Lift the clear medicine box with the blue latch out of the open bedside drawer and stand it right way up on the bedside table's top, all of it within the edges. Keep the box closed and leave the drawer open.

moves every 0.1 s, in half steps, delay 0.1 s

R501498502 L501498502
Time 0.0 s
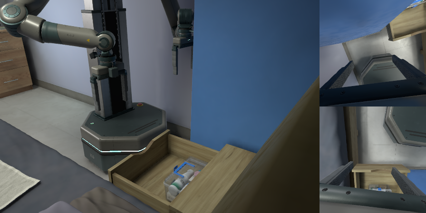C523 R447605500500600500571500570128e365516503 L531589569500600500429500430128e532551649

R507494497500504500500
R518488492503510501500
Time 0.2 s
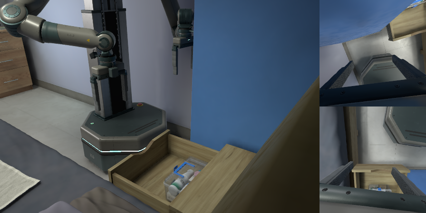C523 R447605500500600500571500570128e365516503 L531589569500600500429500430128e532551649

R536476483505520502500
R554468475508532503500
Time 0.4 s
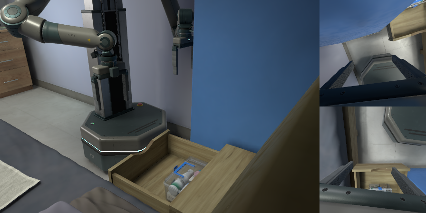C523 R449604499500600501574500568128e366517503 L531589569500600500429500430128e532551649

R569460469510540502500
R577456465510544504500
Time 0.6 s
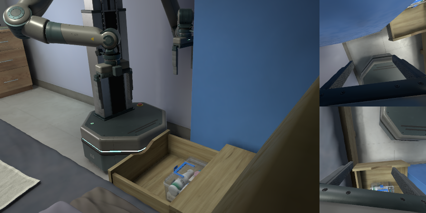C523 R453602497499600503580499560128e370518502 L531589569500600500429500430128e532551648

R578454465512544503500
R580452464512544503500
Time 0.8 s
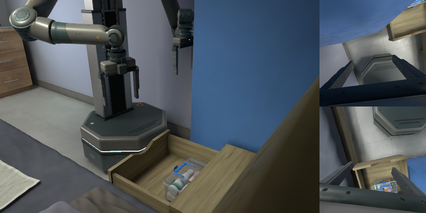C523 R460598494499600507587498549128e376520501 L531589569500600500429500430128e532551648

R580452462512544503500
R580452462510544504500
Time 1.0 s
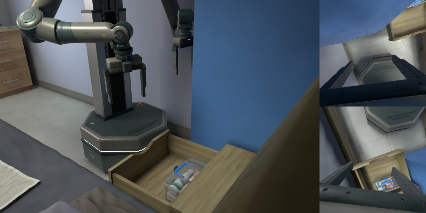C523 R467594491499599511593497537128e382522500 L531589569500600500429500430128e532551648

R580454464510544504500
R580454464510544504500
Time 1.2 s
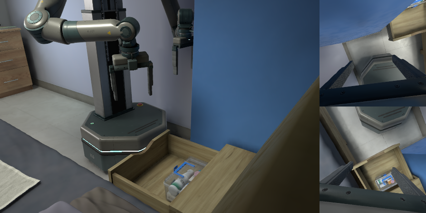C523 R473590487499599515597497525128e390522498 L531589569500600500429500430128e532551648

R580454464510544502500
R580452464510544502500
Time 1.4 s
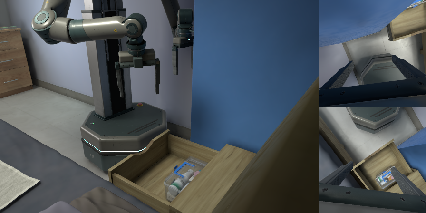C523 R480587484500598518599498512128e397523497 L531589569500600500429500430128e532551648

R580454464510544502500
R580454462510546504500
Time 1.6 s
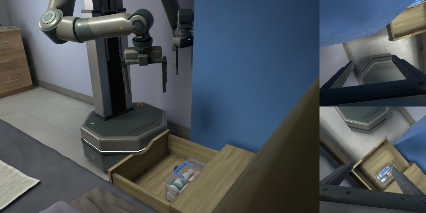C523 R487583481502598521600499499128e404522496 L531589569500600500429500430128e532551648

R580454462510546504500
R581452461510544504500
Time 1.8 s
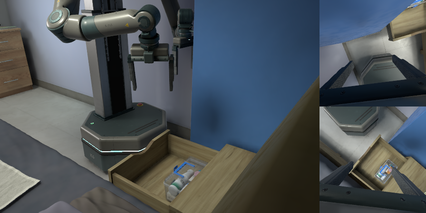C523 R494579477503597524599500485128e412521495 L531589569500600500429500430128e532551648

R582452463510544502500
R582452463510544502500
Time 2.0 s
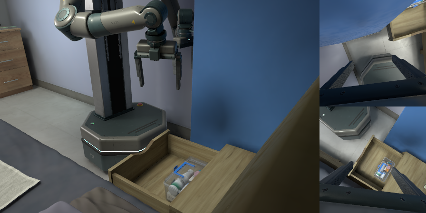C523 R502575473506596528595503470128e423518494 L531589569500600500429500430128e532551649

R580454464510544502500
R580454462510544502500
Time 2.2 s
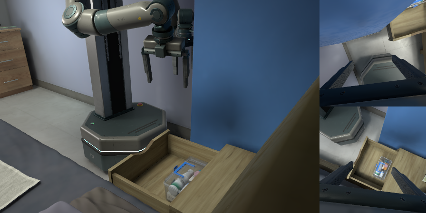C523 R507572471508595529592504461128e427517494 L531589569500600500429500430128e532551649

R570458466510540502500
R556466474507532501500
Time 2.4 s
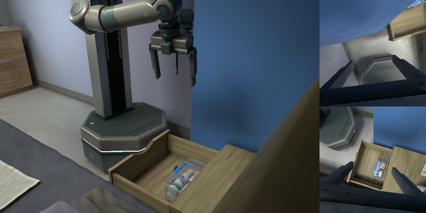C523 R514568468511594531586507449128e434514493 L531589569500600500429500430128e532551649

R537476484504520500500
hold
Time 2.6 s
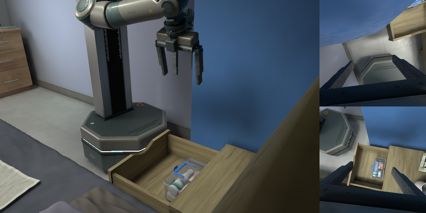C523 R519566465513594533581509442128e440511492 L531589569500600500429500430128e532551649

R506494498500504500500
hold
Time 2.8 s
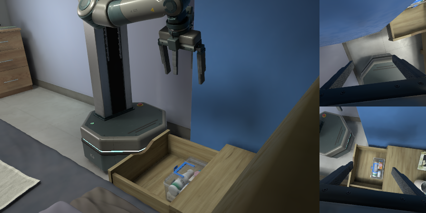C523 R520565465514593533579509440128e442509492 L531589569500600500429500430128e532551649

hold
hold
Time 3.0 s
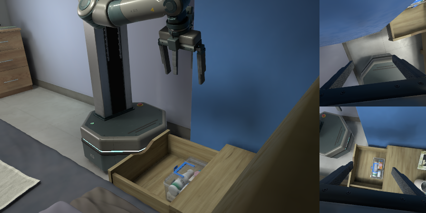C523 R520565465514593533579509440128e442509492 L531589569500600500429500430128e532551649

hold
hold
R500496504
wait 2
R499496503
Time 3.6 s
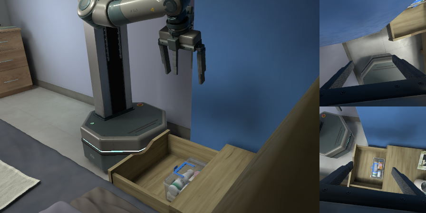C523 R520565465514593533579509440128e442509492 L531589569500600500429500430128e532551649

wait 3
R499500503 L499502503
R499506503e500502496 L499506503e500508500
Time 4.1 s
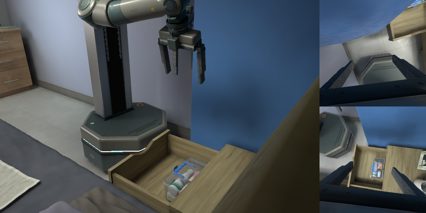C523 R520565465514593533579509440128e442509492 L531589569500600500429500430128e532551649

R499514503e500510496 L499516503e502516499
R499524503e503522497 L500526500e501528497
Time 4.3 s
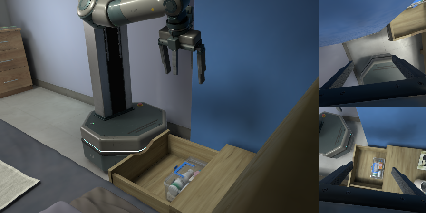C523 R520565465514593533579509440128e442510492 L531590569500600500429500430128e532551649

R499532503e504534498 L500534500e501536497
R499542503e504542500 L500544500e501544497
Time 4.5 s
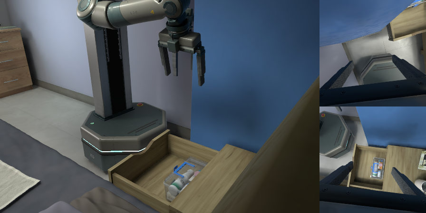C523 R520567465514594533579509440128e441511492 L531592569500600500429500430128e532553649

R499552503e505548502 L499552503e500550500
R499560503e505552502 L499560503e499552503
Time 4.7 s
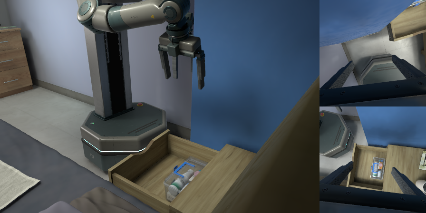C523 R520570465514593533579509440128e441515492 L531595569500600500429500430128e532556649

R501560502e507552501 L499560503e499554503
R501558502e507552501 L501558502e500554500
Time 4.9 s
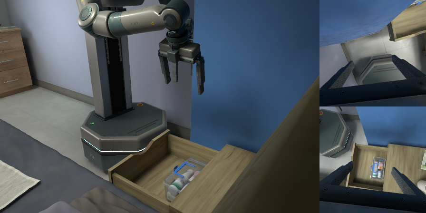C523 R520576465514593533579509440128e441519492 L531600569500600500429500430128e532561649

R500552500e507552501 L501554502e502554499
R498550501e504552500 L501552502e501554497
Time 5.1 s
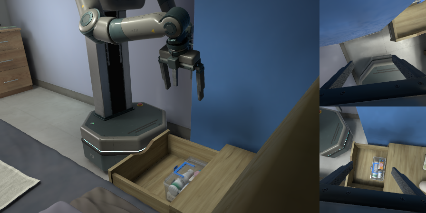C523 R520581465514593533579509440128e442524492 L531606569500600500429500430128e531565649

R498550501e504552500 L498552501e501554497
R499552503e504552500 L498552501e501554497
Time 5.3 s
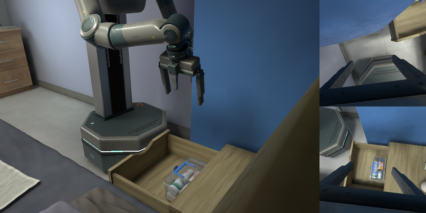C523 R520585465514593533579509440128e442528492 L531610569500600500429500430128e532570649

R499550503e504552500 L498550501e501554497
R499552503e504552500 L501552502e502554499
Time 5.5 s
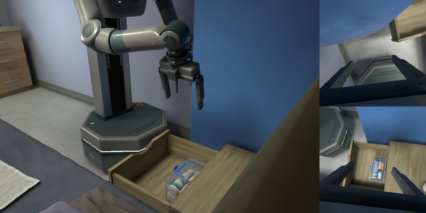C523 R520590465514593533579509440128e442533492 L531615569500600500429500430128e532575649

R499550503e504552500 L501550502e501554497
R499552503e504552500 L501554502e500554500
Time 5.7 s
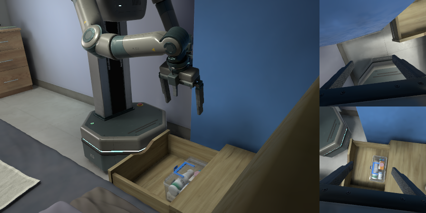C523 R520594465514593533579509440128e442538492 L531619569500600500429500430128e532579649

R501550502e504550500 L498552501e501554497
R501550502e504550500 L498552501e501554497
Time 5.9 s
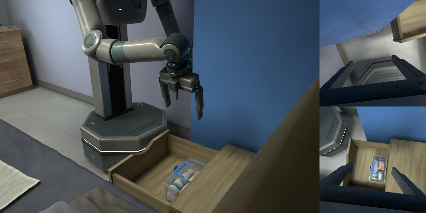C523 R520599465514593533579509440128e442542492 L531624569500600500429500430128e532584649

R500552500e504552500 L498552501e501554497
R498550501e504552500 L501552502e501554497
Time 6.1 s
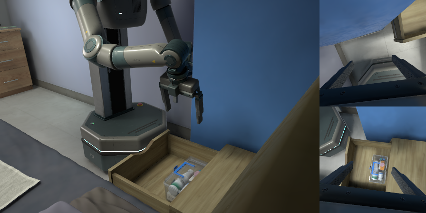C523 R520604465514593533579509440128e442547492 L531629569500600500429500430128e532588649

R498552501e504552500 L501554502e500554500
R499550503e504552500 L501552502e502552499
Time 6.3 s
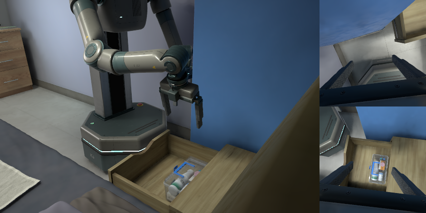C523 R520608465514593533579509440128e442551492 L531633569500600500429500430128e532593649

R499552503e504552500 L500552500e500552500
R501550502e504550500 L500550500e501552497
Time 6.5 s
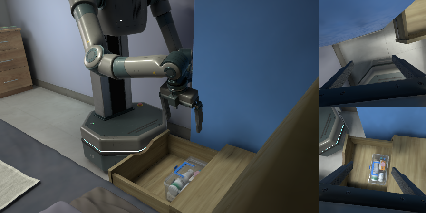C523 R520613465514593533579509440128e442556492 L531638569500600500429500430128e532597649

R501550502e504550500 L500550500e501552497
R501550502e504550500 L498550501e502552499
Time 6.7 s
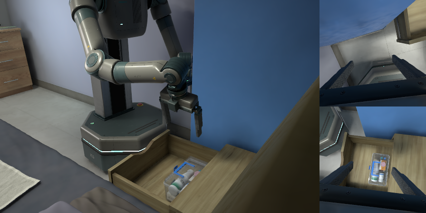C523 R520617465514593533579509440128e442560492 L531642569500600500429500430128e532602649

R498550501e504552500 L498550501e500552500
R498550501e504552500 L501550502e500552500
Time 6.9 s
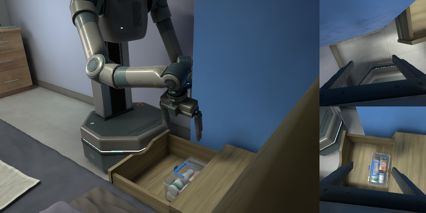C523 R520622465514593533579509440128e442565492 L531647569500600500429500430128e532606649

R498550501e504552500 L501552502e500552500
R501550502e504550500 L501552502e500552500
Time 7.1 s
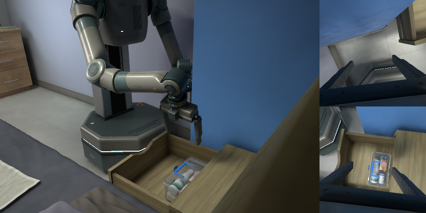C523 R520626465514593533579509440128e442569492 L531651569500600500429500430128e532611649

R501548502e504550500 L498550501e501552497
R501550502e504550500 L500550500e501552497
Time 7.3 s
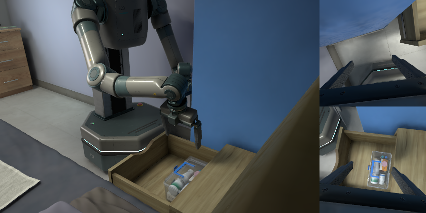C523 R520630465514593533579509440128e442573492 L531655569500600500429500430128e532615649

R498548501e502550499 L500550500e501552497
R498548501e502550499 L500548500e501552497
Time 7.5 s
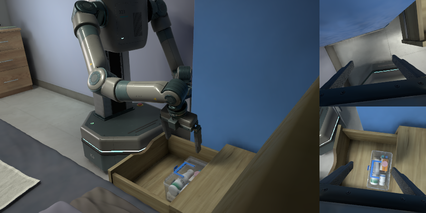C523 R520635465514593533579509440128e442578492 L531660569500600500429500430128e532619649

R498542501e502550499 L500542500e501552497
R501534502e504544498 L498534501e502548495
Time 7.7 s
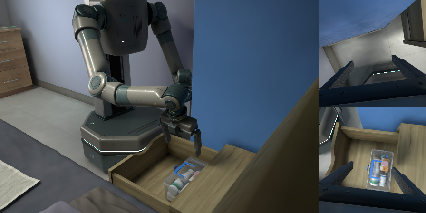C523 R520639465514593533579509440128e442582492 L531664569500600500429500430128e532624649

R501522502e504532498 L501524502e503536497
R501512502 L500514500e501520497
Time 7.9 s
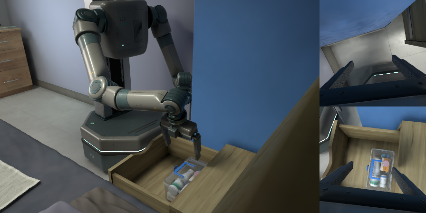C523 R520643465514593533579509440128e442586492 L531667569500600500429500430128e532628649

L500506500
hold
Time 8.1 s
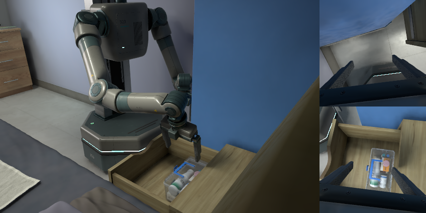C523 R520644465514593533579509440128e442588492 L531669569500600500429500430128e532630648

hold
R500510500
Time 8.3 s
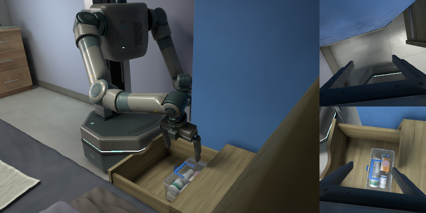C523 R520644465514593533579509440128e442589492 L531669569500600500429500430128e532631648

R500522500
R503542501
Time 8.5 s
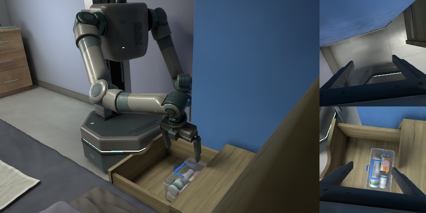C523 R520645465514593533579509440128e442589492 L531669569500600500429500430128e532631648

R504554500
R504560500
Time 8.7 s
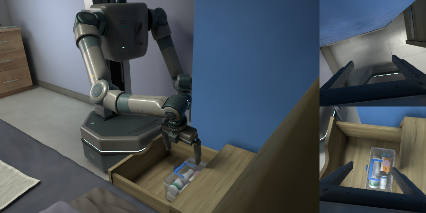C523 R521649465514593533579509440128e442589492 L531669569500600500429500430128e532631648

R502558499
R503546501
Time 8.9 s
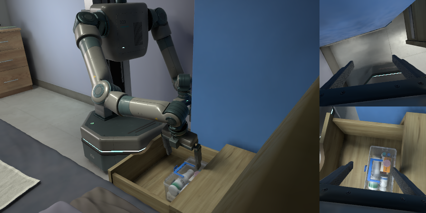C523 R521654465514593533579509440128e444590494 L531669569500600500429500430128e532631648

R501534502
R500518500
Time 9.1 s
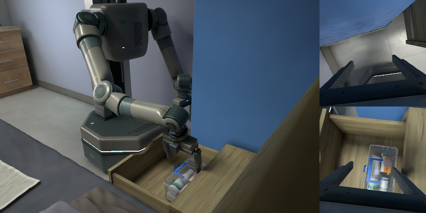C523 R522659465514593533579509440128e445591495 L531669569500600500429500430128e532631648

hold
hold
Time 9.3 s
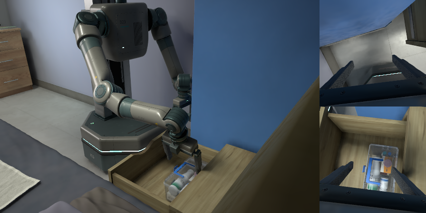C523 R522659465515593533579509440128e445591495 L531669569500600500429500430128e532631648

hold
hold
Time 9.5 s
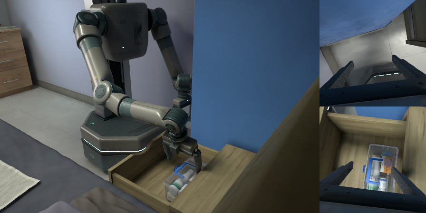C523 R522659465515593532579508440128e445591495 L531669569500600500429500430128e532631648

R496506502
hold
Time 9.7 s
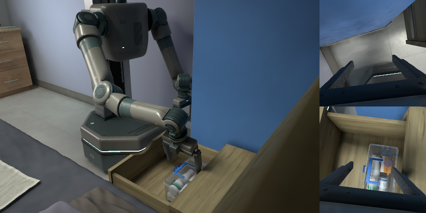C523 R522659464515593532579508440128e445591495 L531669569500600500429500430128e532631648

R490506507
R483506511
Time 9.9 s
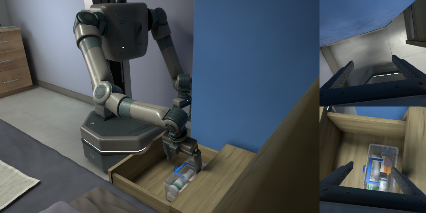C523 R522659464515594532579507440128e444591495 L531669569500600500429500430128e532631648

R472506521
R466506527
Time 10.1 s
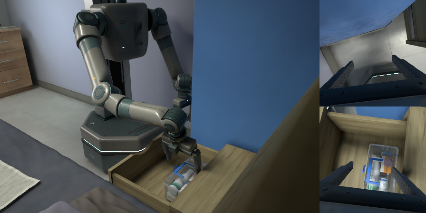C523 R521659465516594531579507440128e443592495 L531669569500600500429500430128e532631648

R466506527
R471504523
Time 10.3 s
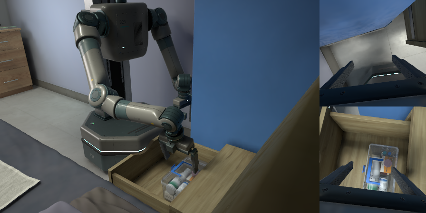C523 R518659467516594531579507439128e440595496 L531669569500600500429500430128e532631648

R480492515502500504500
R488480503
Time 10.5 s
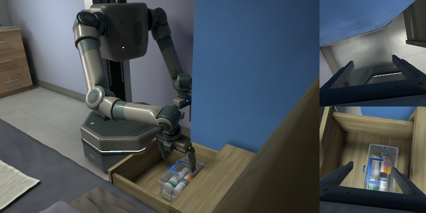C523 R516659468516594531579507439128e436597496 L531669569500600500429500430128e532631648

R495478472497500499500
R500482444494500492500
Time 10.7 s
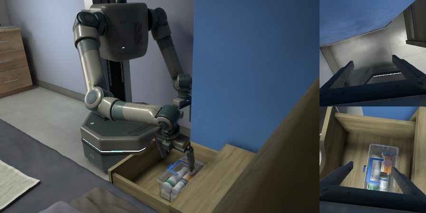C523 R515658469515594531579507439128e435597496 L531669569500600500429500430128e532631648

R501494435492500491500
R502498443492500491500
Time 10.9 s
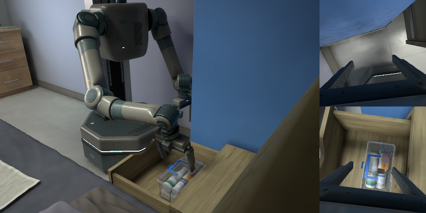C523 R515657463518594530579504439128e435596495 L531669569500600500429500430128e532631648

R502498464
hold
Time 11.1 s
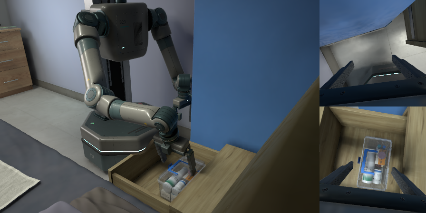C523 R516657459520594528579501439128e436594493 L531669569500600500429500430128e532631648

hold
hold
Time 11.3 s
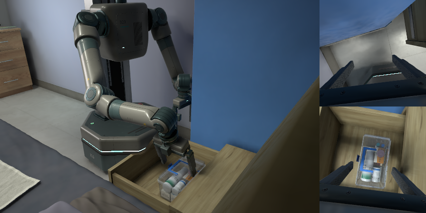C523 R516657457521594527580500439128e436593493 L531669569500600500429500430128e532631648

hold
R499510498
R500522496
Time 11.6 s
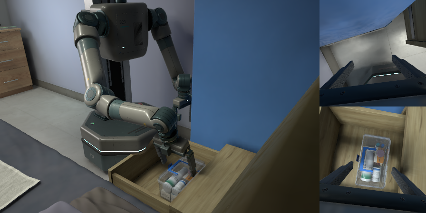C523 R516657457521594527579500439128e436593493 L531669569500600500429500430128e532631648

R500536496
R501544497
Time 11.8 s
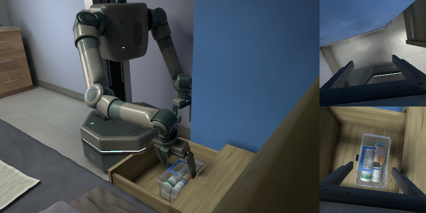C523 R516660457521594527579500439128e436593493 L531669569500600500429500430128e532631648

R500550500
R498552501
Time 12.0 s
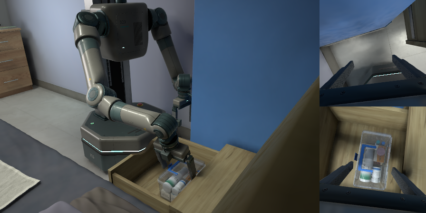C523 R516664456521594527579500439128e438593494 L531669569500600500429500430128e532631648

R499546503
R499538503
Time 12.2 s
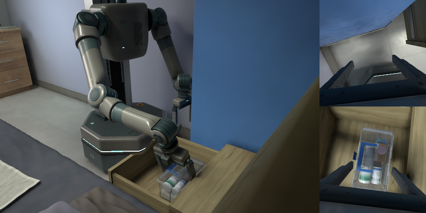C523 R516668456521594527579500439128e439594495 L531669569500600500429500430128e532631648

R498524501
hold
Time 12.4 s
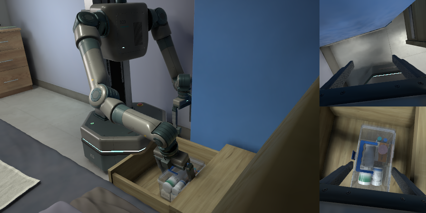C523 R516671457521594527579500439128e440595496 L531669569500600500429500430128e532631648

R500502500
R501498502500502500460
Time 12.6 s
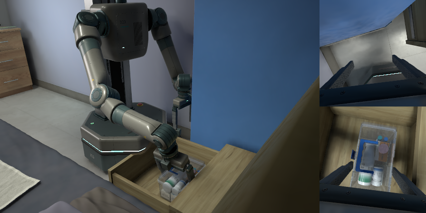C523 R516672456521594527579500439128e441595496 L531669569500600500429500430128e532631648

R501498502500502500460
R500496500500500500460
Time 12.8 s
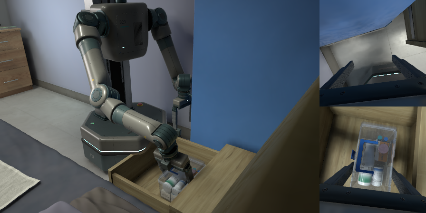C523 R516673456521594527579500439112e441595496 L531669569500600500429500430128e532631648

R498496501500500500490
R498494501500500500490
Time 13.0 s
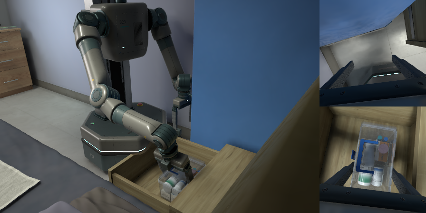C523 R516673456521594527579500439112e441595496 L531669569500600500429500430128e532631648

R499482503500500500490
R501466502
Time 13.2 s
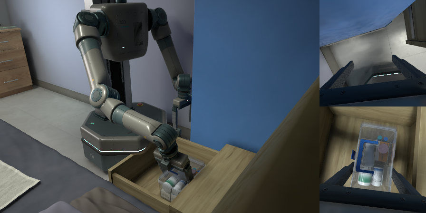C523 R516673456521594527579500439112e441595496 L531669569500600500429500430128e532631648

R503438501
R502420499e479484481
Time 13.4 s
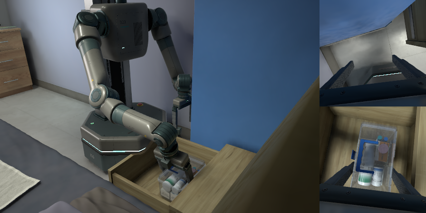C523 R516670457520594526579500439112e440595496 L531669569500600500429500430128e532631648

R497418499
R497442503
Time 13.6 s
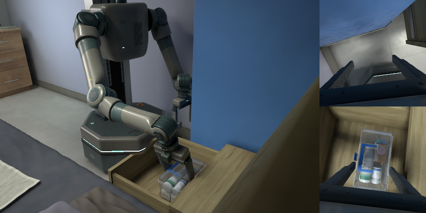C523 R516663456521594526579500439113e438594494 L531669569500600500429500430128e532631648

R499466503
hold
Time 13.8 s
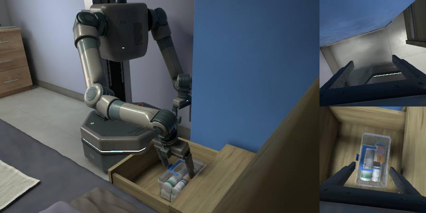C523 R516658456521594527579500439113e436593493 L531669569500600500429500430128e532631648

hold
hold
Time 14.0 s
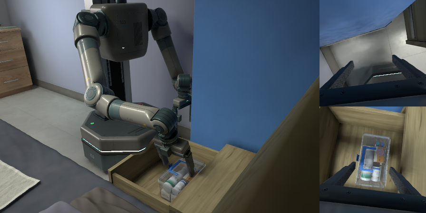C523 R516658456521594527579500439113e436592492 L531669569500600500429500430128e532631648

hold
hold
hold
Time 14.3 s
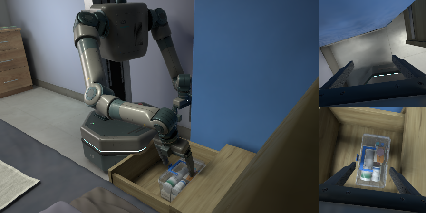C523 R516658456521594527579500439112e436592492 L531669569500600500429500430128e532631648

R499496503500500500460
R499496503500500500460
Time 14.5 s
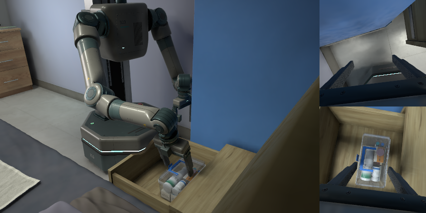C523 R516658456521594527579500439102e436592492 L531669569500600500429500430128e532631648

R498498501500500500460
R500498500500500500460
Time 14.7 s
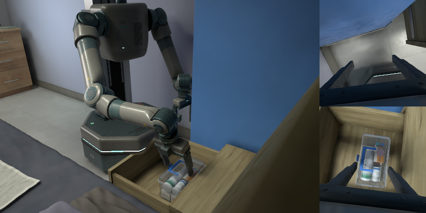C523 R516657457521594527579500439099e436592492 L531669569500600500429500430128e532631648

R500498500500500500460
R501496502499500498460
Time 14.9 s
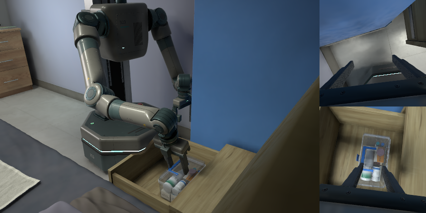C523 R516658456521594527579500439047e436592492 L531669569500600500429500430128e532631648

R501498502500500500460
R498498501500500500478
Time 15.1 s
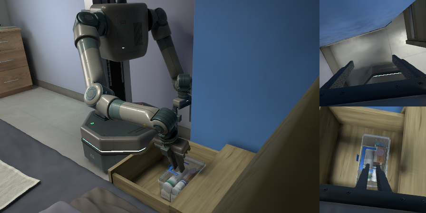C523 R516657457521594527579500439007e436592492 L531669569500600500429500430128e532631648

R500498500500500500540
R498496501500500500540
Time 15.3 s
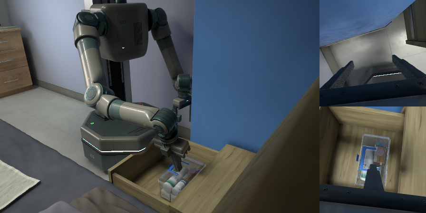C523 R516658456521594527579500439000e436592492 L531669569500600500429500430128e532631648

R499496503500500500540
R499498503500500500540
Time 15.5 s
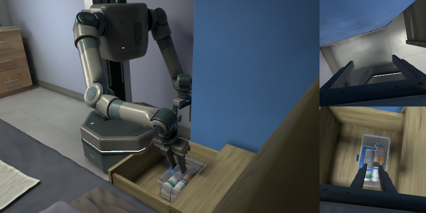C523 R516657456521594527579500439047e436592492 L531669569500600500429500430128e532631648

R501498502500500500540
R500498500498500501540
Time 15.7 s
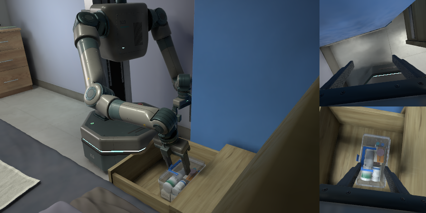C523 R516657457521594527579500439087e436592492 L531669569500600500429500430128e532631648

R500496500498500501540
R501496502500500500513
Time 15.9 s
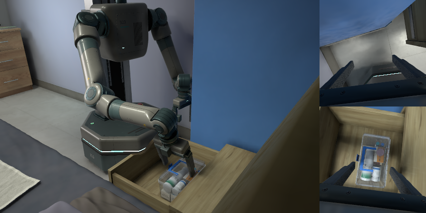C523 R516658456521594527579500439126e436592492 L531669569500600500429500430128e532631648

R499498503
R501506502
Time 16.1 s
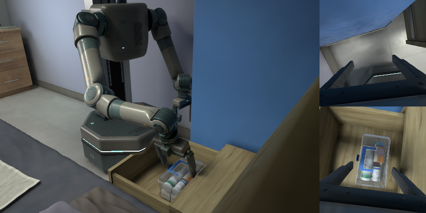C523 R516657456521594527579500439128e436592492 L531669569500600500429500430128e532631648

R501518502500498500500
R501532502
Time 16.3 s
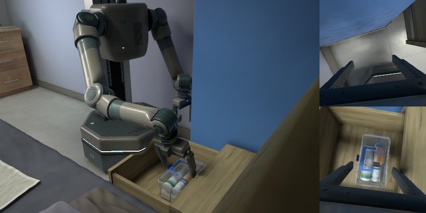C523 R516658456521594527579500439128e436592492 L531669569500600500429500430128e532631648

R501542502
R500550500
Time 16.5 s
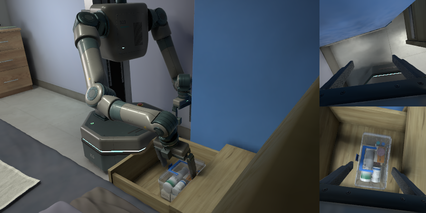C523 R516661457520594528580500440128e437593493 L531669569500600500429500430128e532631648

R500552500
R500546500
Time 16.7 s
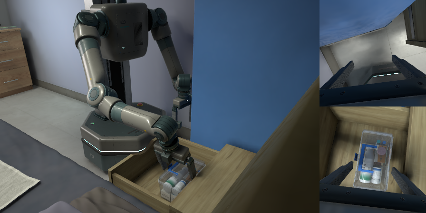C523 R516666457520594528580501440128e439593494 L531669569500600500429500430128e532631648

R500538500
R498524501
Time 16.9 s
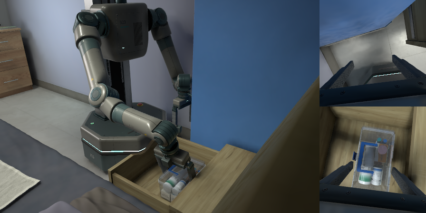C523 R516670457520594528580501440128e440594495 L531669569500600500429500430128e532631648

R498512501
hold
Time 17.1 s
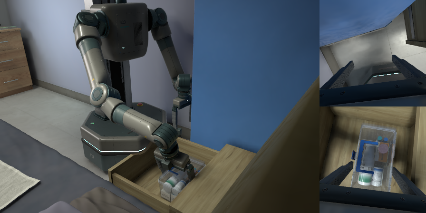C523 R516672456520594528580500440128e441594495 L531669569500600500429500430128e532631648

R498498501497500499460
R498498501497500499460
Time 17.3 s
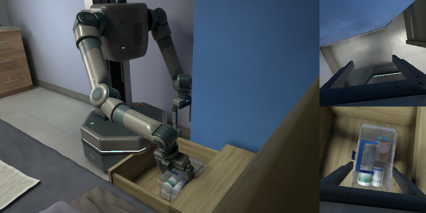C523 R516672456520594527580500440128e441594495 L531669569500600500429500430128e532631648

R498498501500500500460
R500498500500500500490
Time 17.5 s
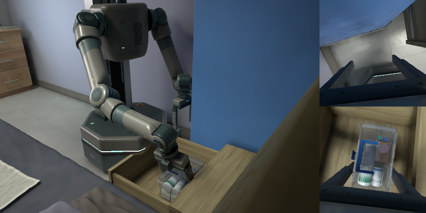C523 R516672457521594527580500440112e441594496 L531669569500600500429500430128e532631648

R501496502500500500490
R501486502500500500490
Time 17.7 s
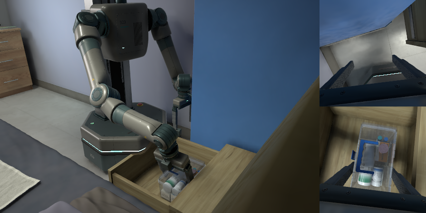C523 R516672456521594527580500440112e441594495 L531669569500600500429500430128e532631648

R501470502
R501444502
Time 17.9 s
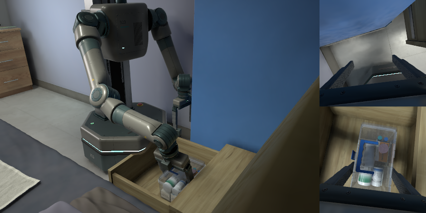C523 R516672457520594527580500440112e441594496 L531670569500600500429500430128e532631648

R502422499
R500416500
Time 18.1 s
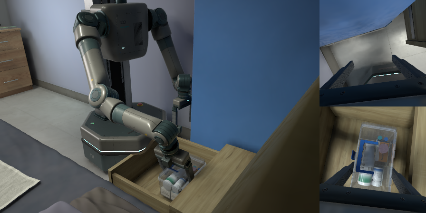C523 R516666456520594527580500440112e439594494 L531669569500600500429500430128e532631648

R500428500
R501452502
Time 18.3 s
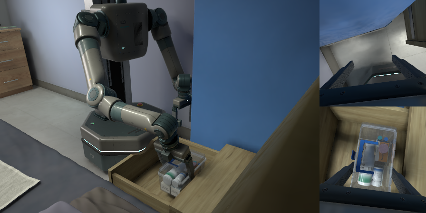C523 R516660456520594527580500440112e437593493 L531669569500600500429500430128e532631648

R498474501
hold
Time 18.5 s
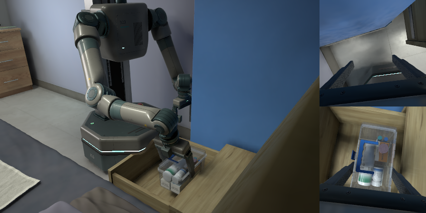C523 R516658456520594527580500440112e437593493 L531669569500600500429500430128e532631648

hold
R501492502
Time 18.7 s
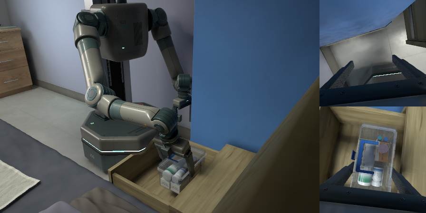C523 R516658456520594527580500440112e437593493 L531669569500600500429500430128e532631648

R501492502501500497500
hold
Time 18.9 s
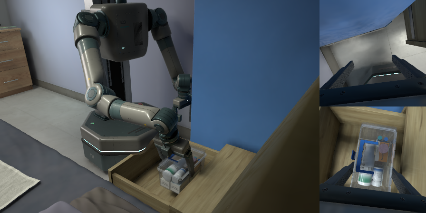C523 R516658456520594527580500440112e437593493 L531669569500600500429500430128e532631648

hold
R500480500
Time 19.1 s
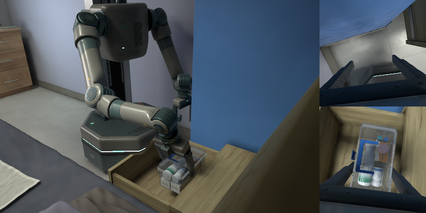C523 R516657456521594527580500440112e437593493 L531669569500600500429500430128e532631648

R501462502
R501432502
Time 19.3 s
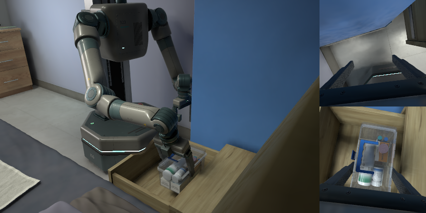C523 R516657456520594527580500440112e437593493 L531669569500600500429500430128e532631648

R501408502e491474480
R504384498502504499500e494464476
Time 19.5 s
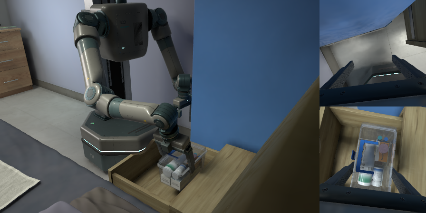C523 R516651457521594527580500440112e436592492 L531669569500600500429500430128e532631648

R507372497502510499500e500460474
R520378491502522499500e511462480
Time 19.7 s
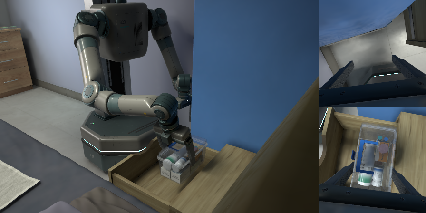C523 R516642456521594527579500439112e435589490 L531669569500600500429500430128e532631648

R532398489502534499500
R542430482502542499500
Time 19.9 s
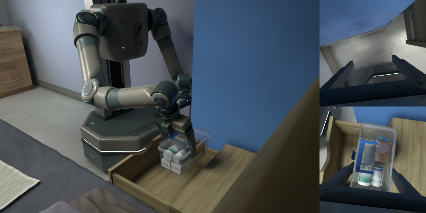C523 R519630455523594525573500431112e436585487 L531669569500600500429500430128e532631648

R546454481501546497500
R547474478501548497500
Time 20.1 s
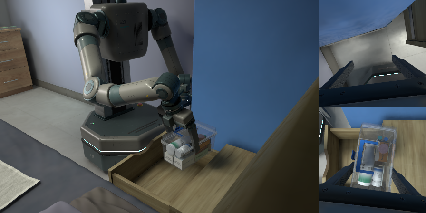C523 R522627454525594522566500424112e437584487 L531669569500600500429500430128e532631648

R545486479501548497500
R546492476501548497500
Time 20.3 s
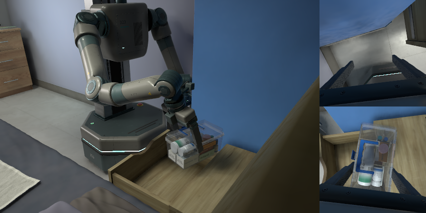C523 R526625452529594519554500416112e440584488 L531669569500600500429500430128e532631648

R547494478499548498500
R544494477499548498500
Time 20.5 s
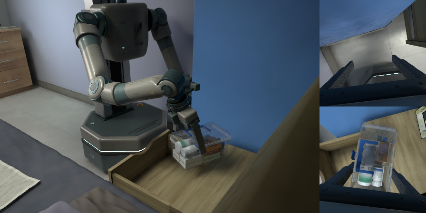C523 R530625450531594515541500409112e442584489 L531669569500600500429500430128e532631648

R545494479500548500500
R544494477501548497500
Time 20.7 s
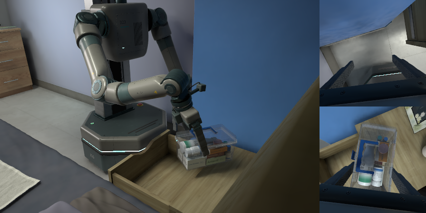C523 R534625448533594510528500404112e445584490 L531669569500600500429500430128e532631648

R545494479501548497500
R543494478499548498500
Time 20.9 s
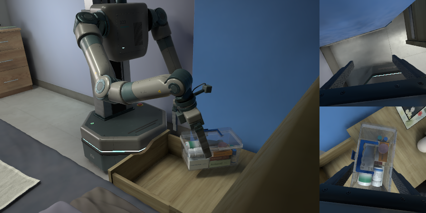C523 R538626445534594504510501401112e449583492 L531669569500600500429500430128e532631648

R543494478499548498500
R543494478499548498500
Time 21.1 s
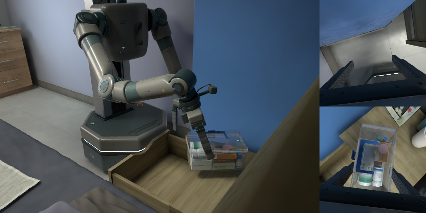C523 R541626444534594500499501400112e451583492 L531669569500600500429500430128e532631648

R543494478499548498500
R543494478499548498500
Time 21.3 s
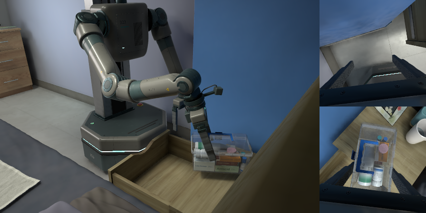C523 R545626442533594495485501401112e455582494 L531669569500600500429500430128e532631648

R543492478499548498500
R543492478498548496500
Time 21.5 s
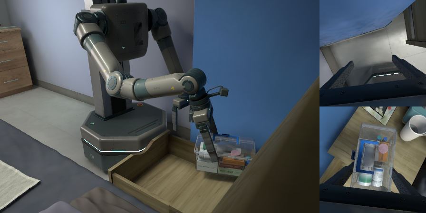C523 R548626439532594491471500404112e459580495 L531669569500600500429500430128e532631648

R542492476498546496500e578482545
R536504478498542496500e592486563
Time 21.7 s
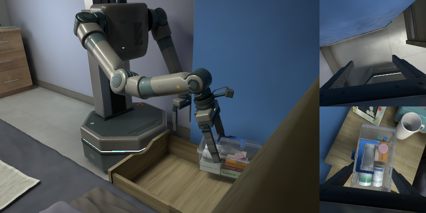C523 R552626437531594486457501410112e463578497 L531669569500600500429500430128e532631648

R532522484499538498500e596484572
R519542494498526501500e566488554
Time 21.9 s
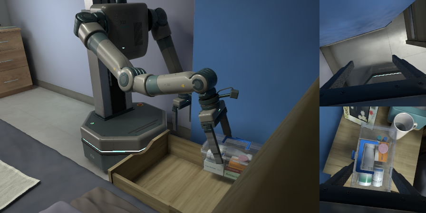C523 R555626435530594483446501416112e470577501 L531669569500600500429500430128e532631648

R511546500e537496532
R502540504e514504513
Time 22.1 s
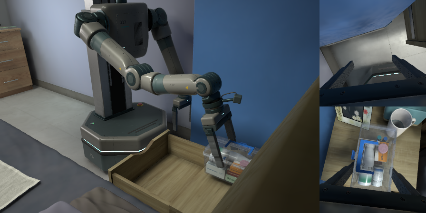C523 R557631434528594480440501420112e477575506 L531669569500600500429500430128e532631648

R499528503e502506504
R499514503
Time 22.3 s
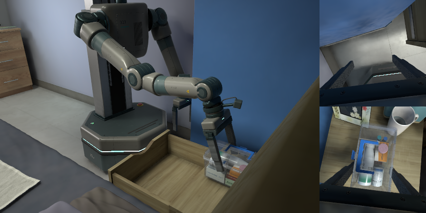C523 R557635434527594480439501421112e479576508 L531670569500600500429500430128e532631648

hold
R498496501
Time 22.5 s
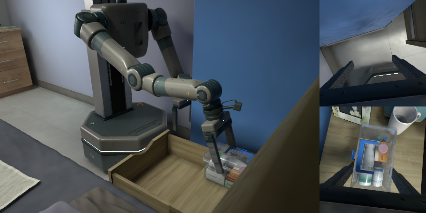C523 R557636434527594480439500421112e479576508 L531669569500600500429500430128e532631648

hold
hold
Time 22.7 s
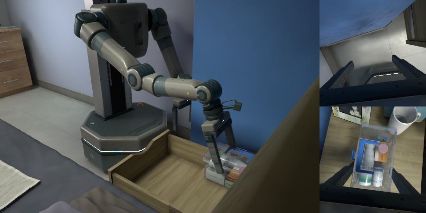C523 R557636434527594479439500420112e479576508 L531669569500600500429500430128e532631649

hold
hold
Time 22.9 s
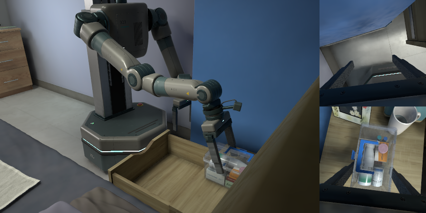C523 R557636434527594479439500420112e479576508 L531669569500600500429500430128e532631649

R498498501
R498504501
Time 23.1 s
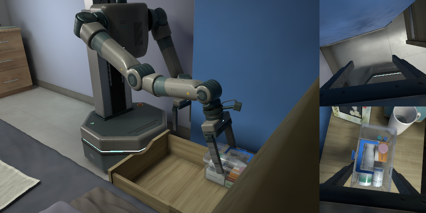C523 R557636434527594479439500420112e479576508 L531669569500600500429500430128e532631648

R498508501
R499494503
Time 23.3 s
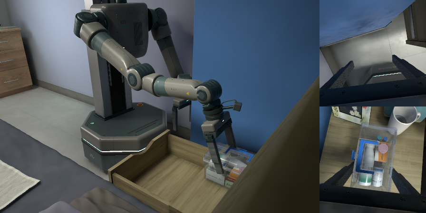C523 R557636434527594479439500420112e479576508 L531669569500600500429500430128e532631648

hold
hold
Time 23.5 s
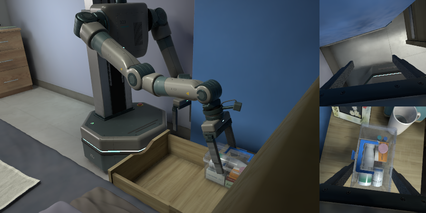C523 R557636434527594479439500420112e479576508 L531669569500600500429500430128e532631648

hold
hold
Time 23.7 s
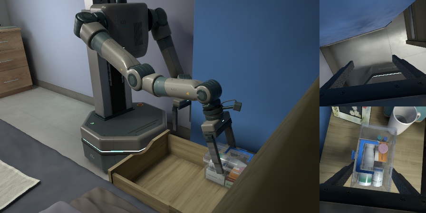C523 R557636434527594479439500420112e479576508 L531670569500600500429500430128e532631648

hold
R498498501500500500516
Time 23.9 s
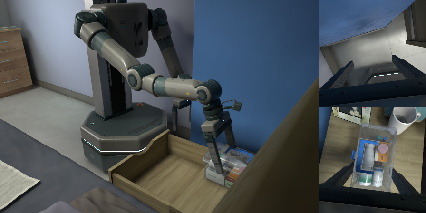C523 R557636434527594479439500420112e479576509 L531669569500600500429500430128e532631648

hold
hold
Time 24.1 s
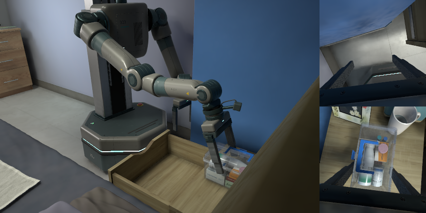C523 R557636434527594479439500420112e479576508 L531669569500600500429500430128e532631648

hold
hold
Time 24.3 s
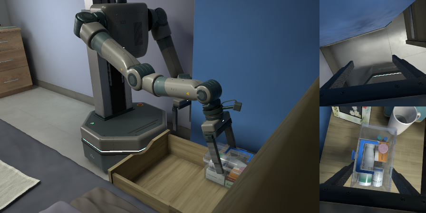C523 R557636434527594479439500420112e479576508 L531669569500600500429500430128e532631648

hold
R499494503
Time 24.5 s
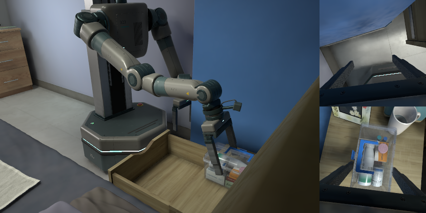C523 R557636434527594479439500420128e479576508 L531669569500600500429500430128e532631648

R495482504
R491466508
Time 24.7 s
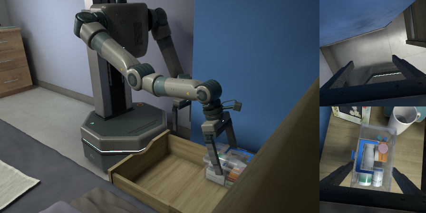C523 R557636434527594479439500420128e479576508 L531669569500600500429500430128e532631648

R483442516e503520518
R476422521e511522530
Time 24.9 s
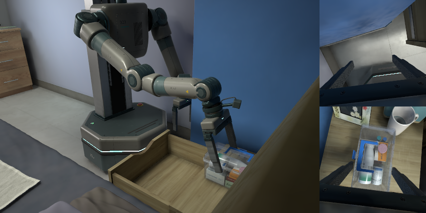C523 R557633435527594479439500420128e478577509 L531669569500600500429500430128e532631648

R468404527e527516543
R459396531e527512543
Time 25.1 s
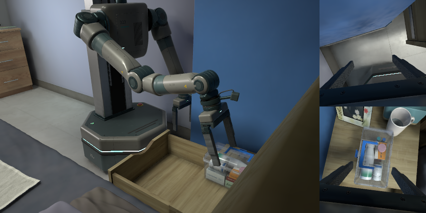C523 R555626437528594479440500420128e479580511 L531669569500600500429500430128e532631648

R447402540
R438416548e513528540
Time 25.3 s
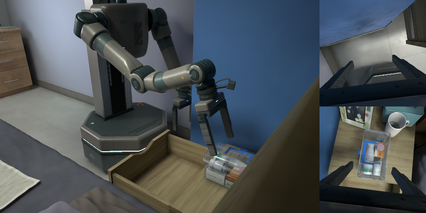C523 R551618439528594479440500420128e481581515 L531669569500600500429500430128e532631648

R440438547e511528541
R450458541e510522535
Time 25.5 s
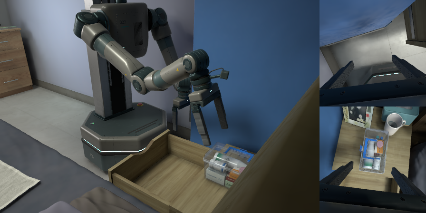C523 R546611443528594479439500420128e482584518 L531669569500600500429500430128e532631648

R467476525
hold
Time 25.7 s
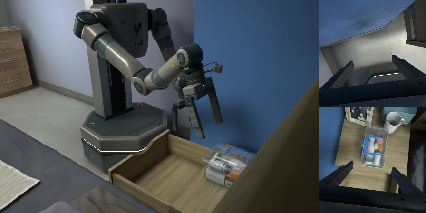C523 R542607446528594479439500420128e483586522 L531669569500600500429500430128e532631648

hold
hold
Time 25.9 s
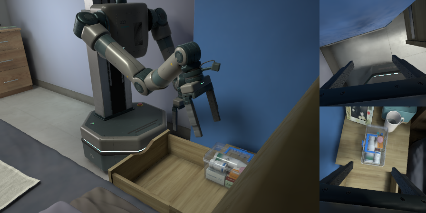C523 R541607447528594479439500420128e483587523 L531669569500600500429500430128e532631648

hold
hold
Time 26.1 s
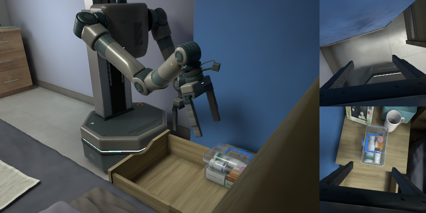C523 R541607447527594479439500420128e483587523 L531669569500600500429500430128e532631648

hold
hold
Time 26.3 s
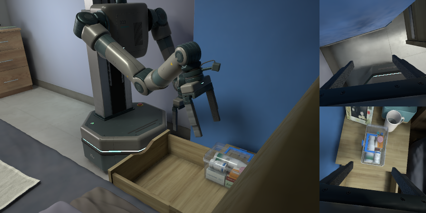C523 R541607447527594479439500420128e483587523 L531669569500600500429500430128e532631648

hold
hold
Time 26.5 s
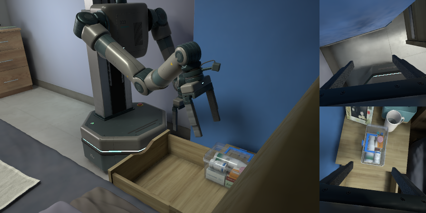C523 R541607447527594479439500420128e483586523 L531669569500600500429500430128e532631648

done
